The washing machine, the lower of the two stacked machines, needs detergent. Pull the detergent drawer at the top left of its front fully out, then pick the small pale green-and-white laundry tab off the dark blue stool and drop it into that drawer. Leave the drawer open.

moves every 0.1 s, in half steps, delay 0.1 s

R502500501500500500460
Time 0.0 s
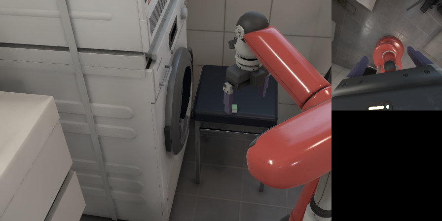C540 R545677464500600500583500555110e583650393

R490504515499502507460
R473510537499506520460
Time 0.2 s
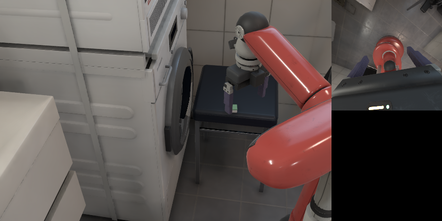C540 R544678465498600500584502555093e583650394

R457518555498510530460
R445522569496512539460
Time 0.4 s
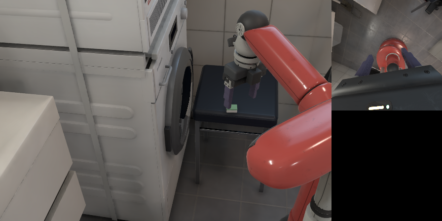C540 R539680471487599499585511551065e581649397

R441522576493514544467
R443520578493516544500
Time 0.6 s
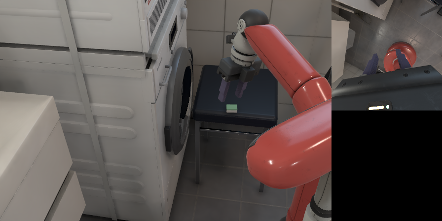C540 R532682480471596497584527547036e578649402

R447516573492518543500
R450514573490518545500
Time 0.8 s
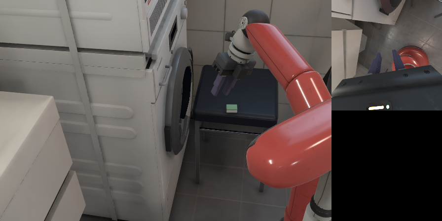C540 R526684488456590496582541540032e575649408

R451514571490520545500
R454514568492520543500
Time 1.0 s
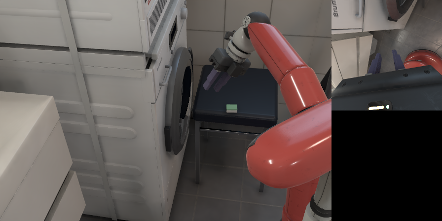C540 R520686496442581496576556532032e573650413

R456510565492520543500
R459508562490522542500
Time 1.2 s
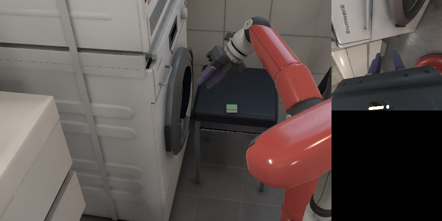C540 R515687503430571499569569524032e571650418

R462508559489524540500
R463504555490524542500
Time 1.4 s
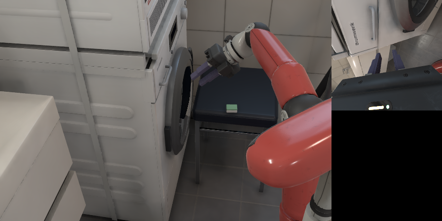C540 R511688510420560502559579515032e569651422

R466504548490524542500
R467502541489526540500
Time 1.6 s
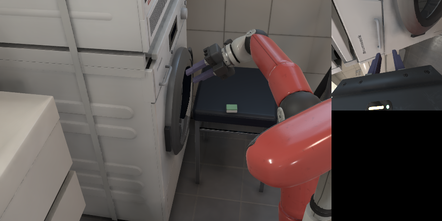C540 R507689516412547508547588507032e568652425

R472500532490524536500
R480500520492520527500
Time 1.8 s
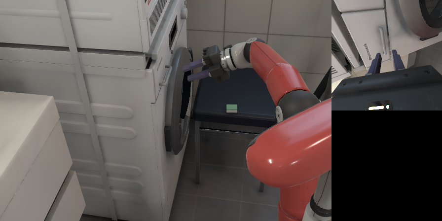C540 R504689519407535514535594499032e568652426

R486500509494514519500
R492498503498508511500
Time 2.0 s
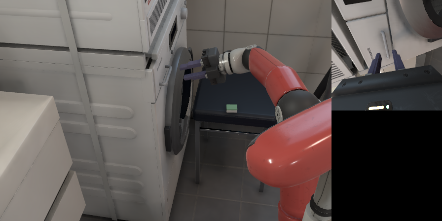C540 R502690521406528519528596495032e568652425

R496498502500504506500
hold
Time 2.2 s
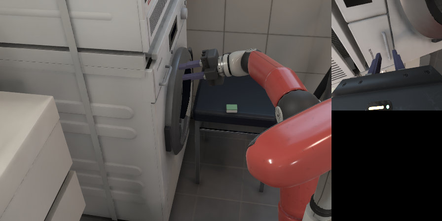C540 R501689521406526520526596495032e568652425

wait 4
R501496498
hold
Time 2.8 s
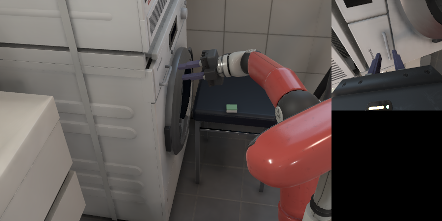C540 R501689521406526521525597495032e568652425

hold
R498500499
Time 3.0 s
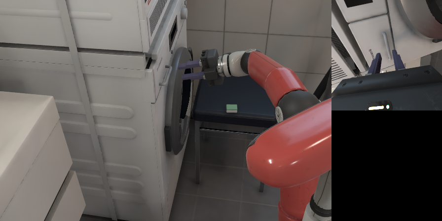C540 R501689521406526521526597495032e568652425

R476508503499498502500
R452516506499496502500
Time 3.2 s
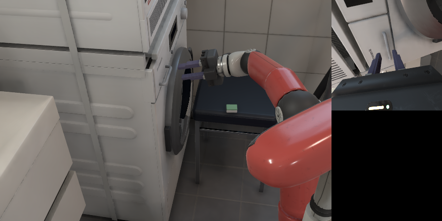C540 R499690521405526520525597495032e567652426

R448518508
R459512507
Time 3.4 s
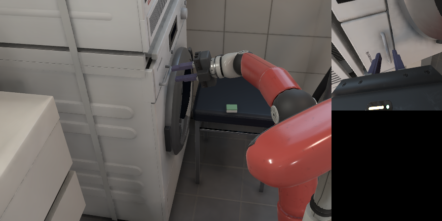C540 R494692522405526519525597494032e566653428

R472508505
R482504503
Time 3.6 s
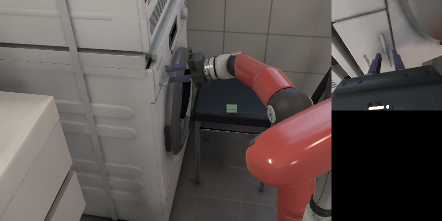C540 R489693523405526519525597495032e564654430

hold
R500500500500498500500
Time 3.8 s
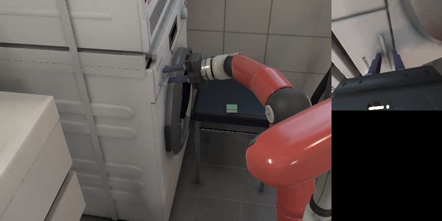C540 R488694523405526519525597495032e563654430

hold
hold
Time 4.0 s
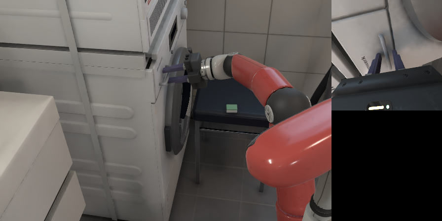C540 R488694523405526518525597495032e563654431

R501496498500500500469
hold
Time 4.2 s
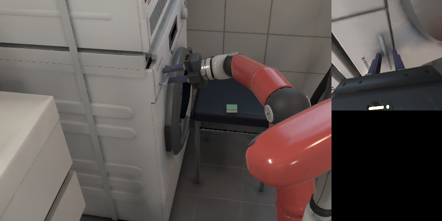C540 R488694523405526518525597495032e563654431

R501498498
hold
hold
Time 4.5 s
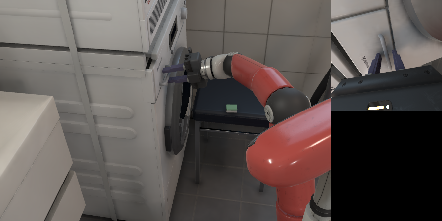C540 R488694523405526518525597495032e563654431

hold
hold
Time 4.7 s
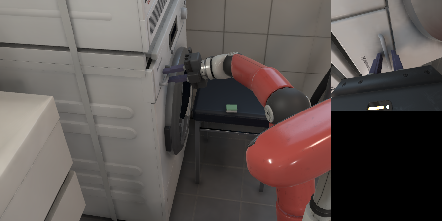C540 R488694523405526518525597495012e563654431

hold
R504496498
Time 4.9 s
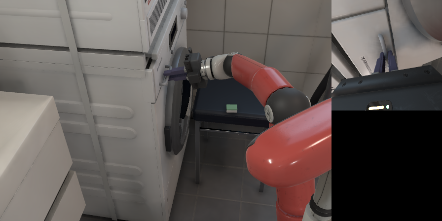C540 R488694523405526518526597495010e563654431

R520496496
R542496491
R571496485
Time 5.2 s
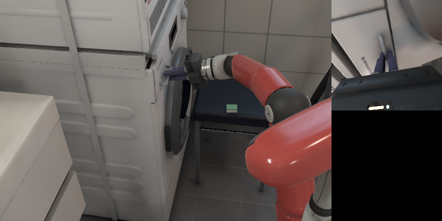C540 R490694523405526518526597495010e565654430

R592496482
R602496480
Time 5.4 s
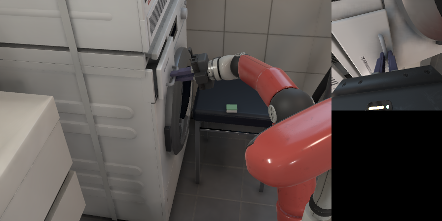C540 R499694521405526518525597495010e568653427

R605496480
R598496482
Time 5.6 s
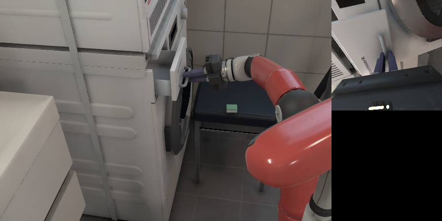C540 R510694519405526518525597495010e571652425

R588496484500502500500
R571496488
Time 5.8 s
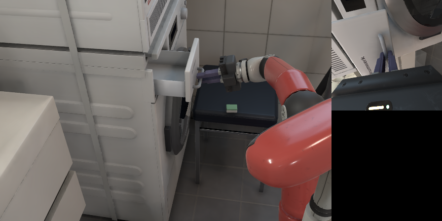C540 R520694517405526518525597495010e573651423

R555496492
R538496496
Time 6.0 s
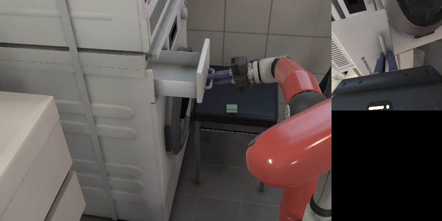C540 R526694515405526518525597495010e574651422

R524496500
R513496501
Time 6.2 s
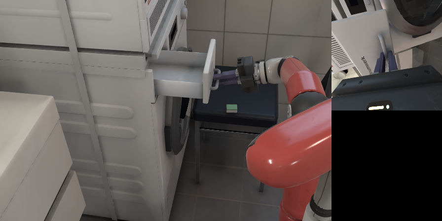C540 R529694514405526518525597495010e574651422

hold
hold
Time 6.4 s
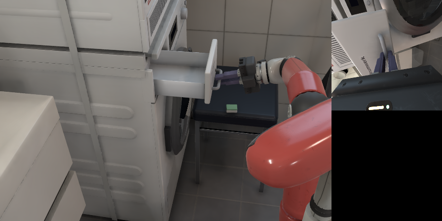C540 R530694514405526518525597495010e574651422

R510496501500502500540
R514496502501502498540
R536496502502502491540
R557500505502504483540
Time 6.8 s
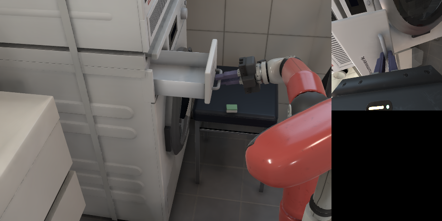C540 R530694514405527517527596495010e574651422

R586512517502506473540
R611528533503508463540
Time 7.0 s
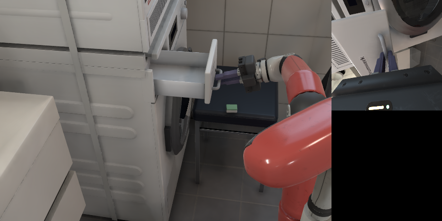C540 R532694515407533517533594496012e575651422

R591548545501504459540
R545552549503500457536
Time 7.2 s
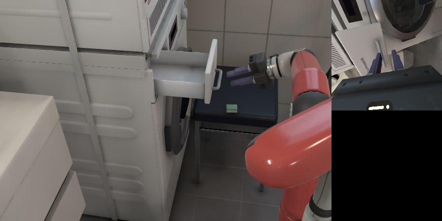C540 R546698519413545521545589495043e575652426

R525558554501500459500
R516558554502502462500
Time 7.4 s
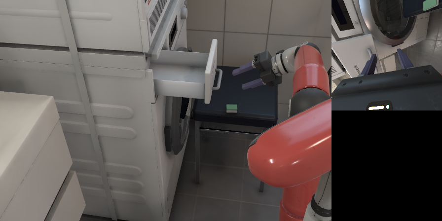C540 R550704525421558521559581496071e574654431

R511558552502502462500
R508558549502502462500
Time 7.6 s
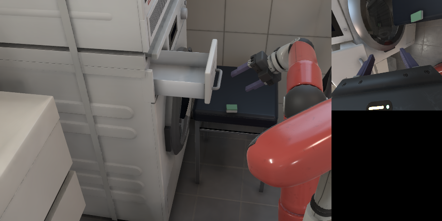C540 R551711531431569521570572495072e572655436

R505560546502502462500
R503560542502502462500
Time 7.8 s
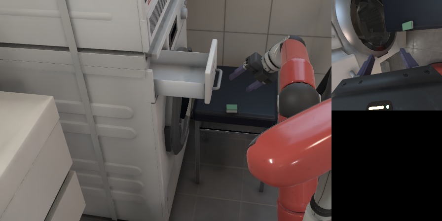C540 R552717536441578522579561495072e569657440

R498560536500502460500
R496562531500502460500
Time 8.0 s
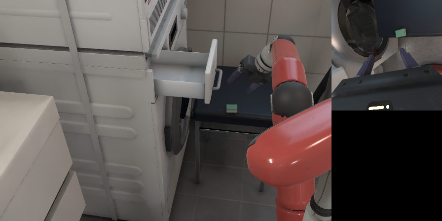C540 R552724541454586522587548495072e565659444

R498562527500500463500e452522527
R499560523502500464500
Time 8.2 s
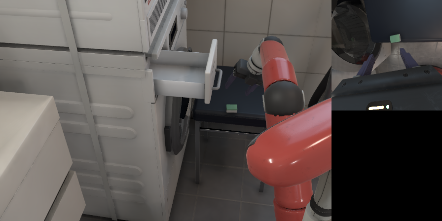C540 R552732544467592522594535495072e560662447

R500552516501500469500
R501540508500500476500
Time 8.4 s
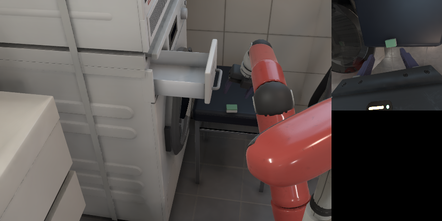C540 R551738547479595522597522495072e556664449

R502520504501500487500
R501504498501500496500
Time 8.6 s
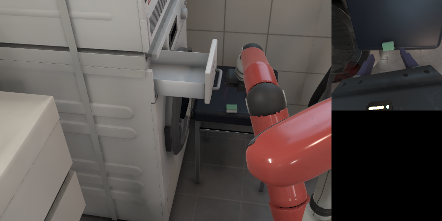C540 R551742548487597522599515495072e554665450

R501498498
hold
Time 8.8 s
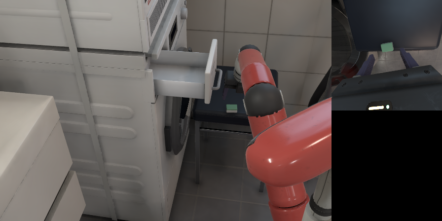C540 R552742548488597523599514495072e554665450

hold
hold
R498524506
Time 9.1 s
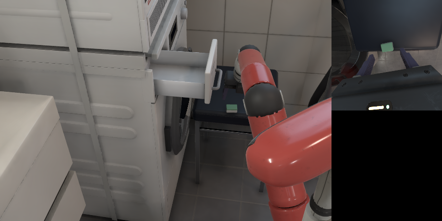C540 R552742548488597523599514495072e554665450

R495550512
R494556513
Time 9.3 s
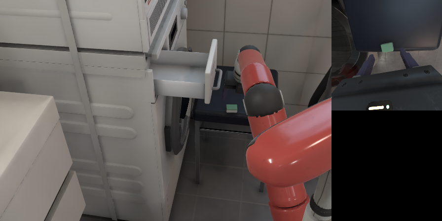C540 R551746549488597523599514495072e553667452

R496544510
R498530506
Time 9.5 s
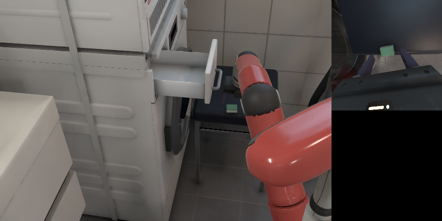C540 R550752550488597522599514495072e552669455

R497518503500500500500
R499508502
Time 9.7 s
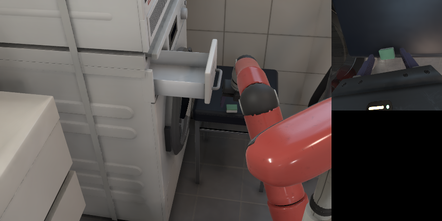C540 R550755551488597522599514495072e552669456

hold
hold
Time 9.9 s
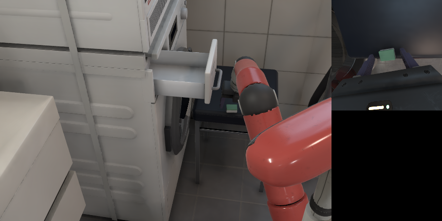C540 R550756551488597522599514495072e552670456

R501498498500500500460
R501498498500500500460
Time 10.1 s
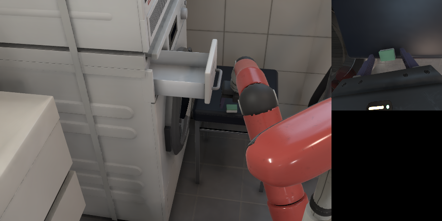C540 R550756551488597522599514495070e552670456

R501498498500500500460
R500498500500500500460
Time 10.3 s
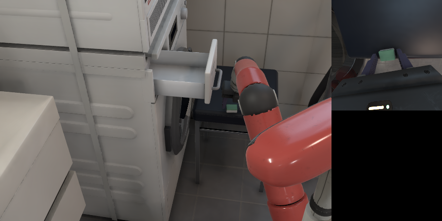C540 R550756551488597522599514495043e552670456

R500498500500500500460
R501498498500500500490
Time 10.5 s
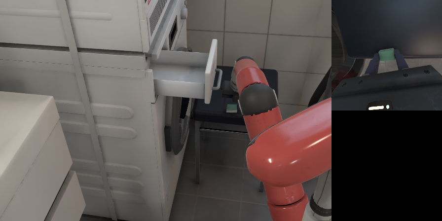C540 R550756551488597522599514495042e552670456

R501496498502500501490
R503476500504496501490
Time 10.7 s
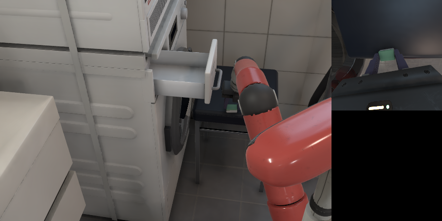C540 R550756551488597522599514495042e552670456

R504452498508490499500
R508424497514486499500
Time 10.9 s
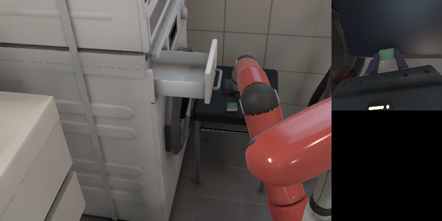C540 R550751551487596525599514499042e553667453

R508406497516482500500
R510396495517480499500
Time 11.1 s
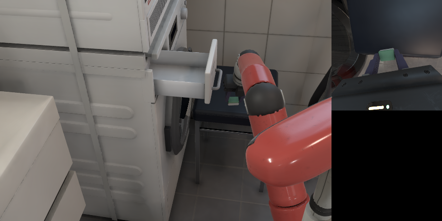C540 R551741551485594530599514507042e556663449

R508396491517482499500
R506396487517482499500
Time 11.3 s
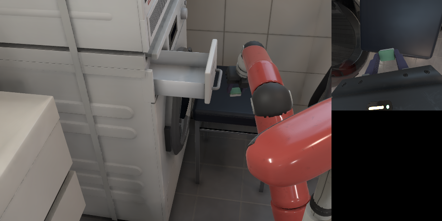C540 R552729550483592535598512515042e559660443

R506396487515482498500
R504398483515482498500
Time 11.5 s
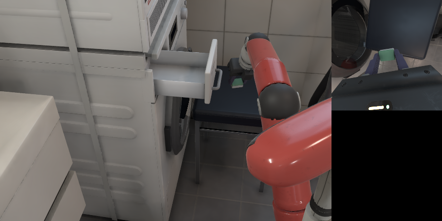C540 R553718548481590539597510522042e562657438

R503398481515482498500
R499396480514482496500
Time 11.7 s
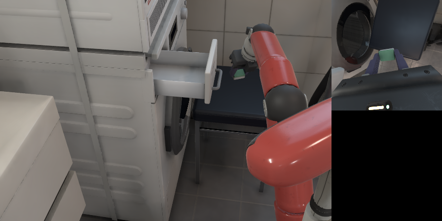C540 R553707546479588543595508530042e564655434

R497398479512482495500
R493400475512482495500
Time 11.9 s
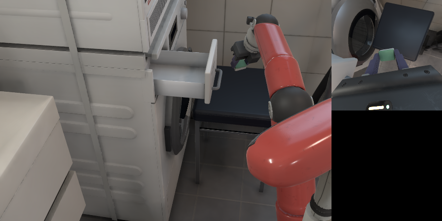C540 R553695544478586546593504536042e566654430

R488402474514482493500
R480402472512482492500
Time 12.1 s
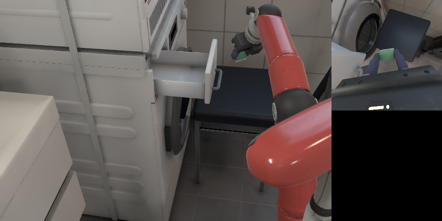C540 R552685541477584549590500543042e567653427

R470406471511480491500
R462410470511480488500
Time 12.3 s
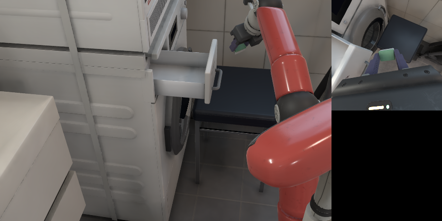C540 R548674538476583550587495549042e568652426

R453418469511480488500
R437432466507478485500
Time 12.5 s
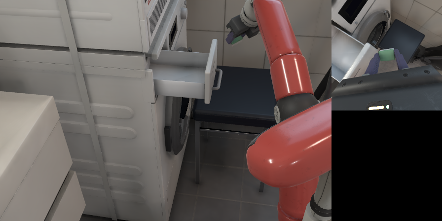C540 R543665535476582552582488556042e567652425

R424450468504478483500
R413476472500478482500
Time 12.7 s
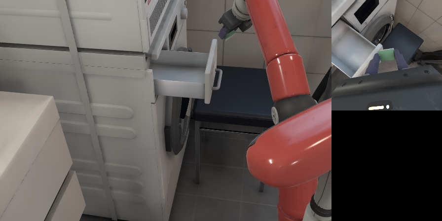C540 R535659531478583552576482562042e564653426

R409500474496478480500
R412528479490480478500
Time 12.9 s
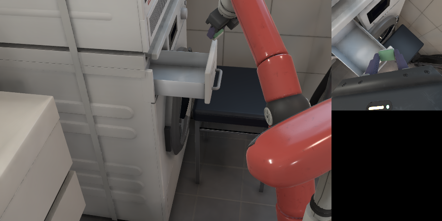C540 R524659528480585549569477569042e560654429

R421552484486482477500e444522531
R435572489482482479500e449524528
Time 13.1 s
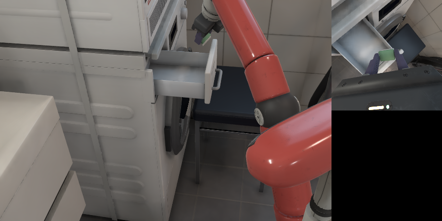C540 R515665527485589543562475574042e554657432

R450582491479484482500
R471580493479488484500
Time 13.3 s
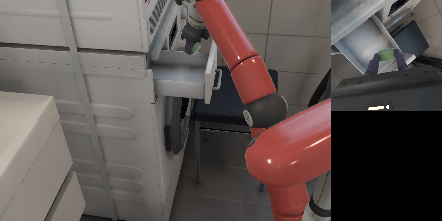C540 R509674525489593535555477580042e549659435

R485570493481490486500
R494554495485492490500
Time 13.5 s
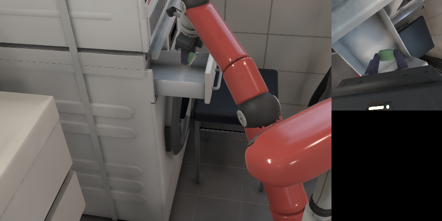C540 R507682525493596527551480584042e547660437

R498538496490496494500
R501518498494498498500
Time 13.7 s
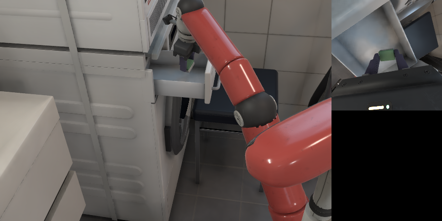C540 R507687524496597523549482585042e546661438

R503504500
hold
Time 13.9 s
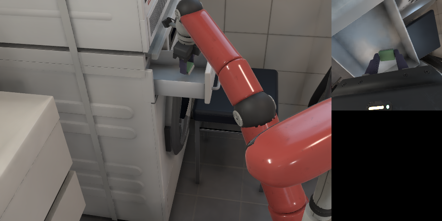C540 R507687524496597522548483586042e546662439

R503498500
R501498498500500500524
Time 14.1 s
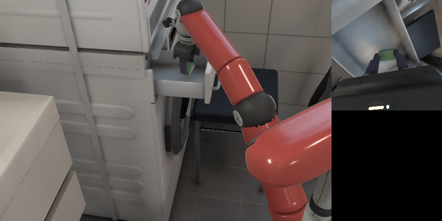C540 R507687524496597522548483586042e546661439

R501496498
R503490500
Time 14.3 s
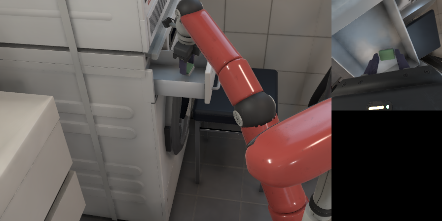C540 R507687524496597522548483586060e546662439

R505474497503500503500
R507456492506500502500
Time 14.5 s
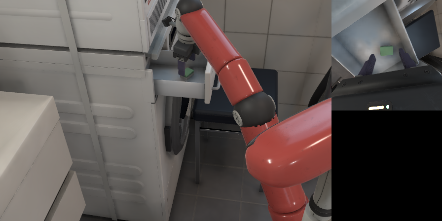C540 R507685524495597523548482586066e546662439

R512436486509500505500
R516428485512500505500
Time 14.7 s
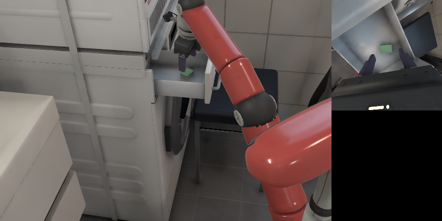C540 R508678523494596526549480585066e547661438

R521422482513500506500
R520424480513500506500
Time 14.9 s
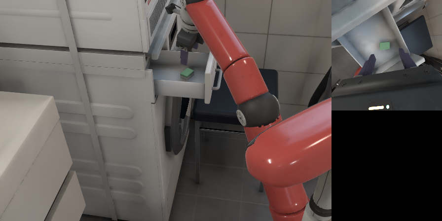C540 R510670521492595531549477584066e549660437

R514436483512498505500
R511452488507498504500
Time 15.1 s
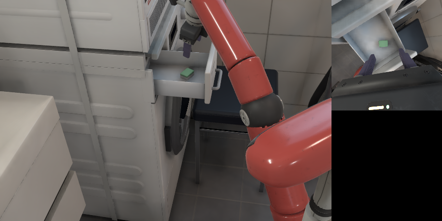C540 R511662519490593535549474583066e550659436

R508474494503500503500
R504492498
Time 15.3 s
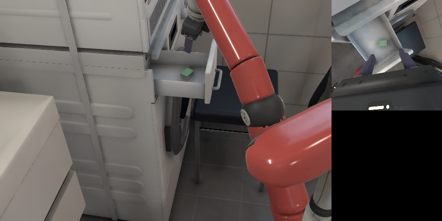C540 R512659518489592536549473583066e550659436

hold
hold
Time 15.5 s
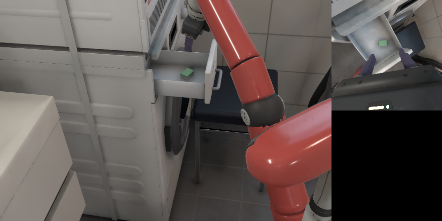C540 R512659518489592536549473583066e550659436

R503498500
hold
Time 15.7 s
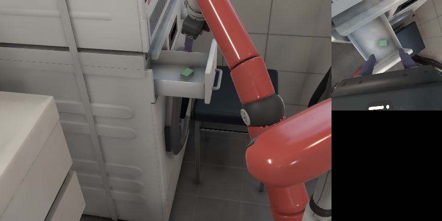C540 R512659518489592537549473583066e550659436

hold
hold
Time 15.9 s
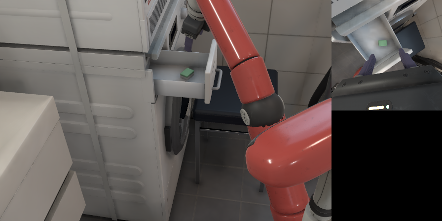C540 R512659518489592536549473583066e550659437

hold
hold
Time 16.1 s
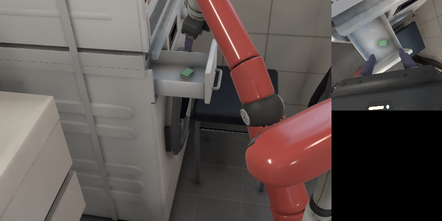C540 R512659518489592536549473583066e550659437

done
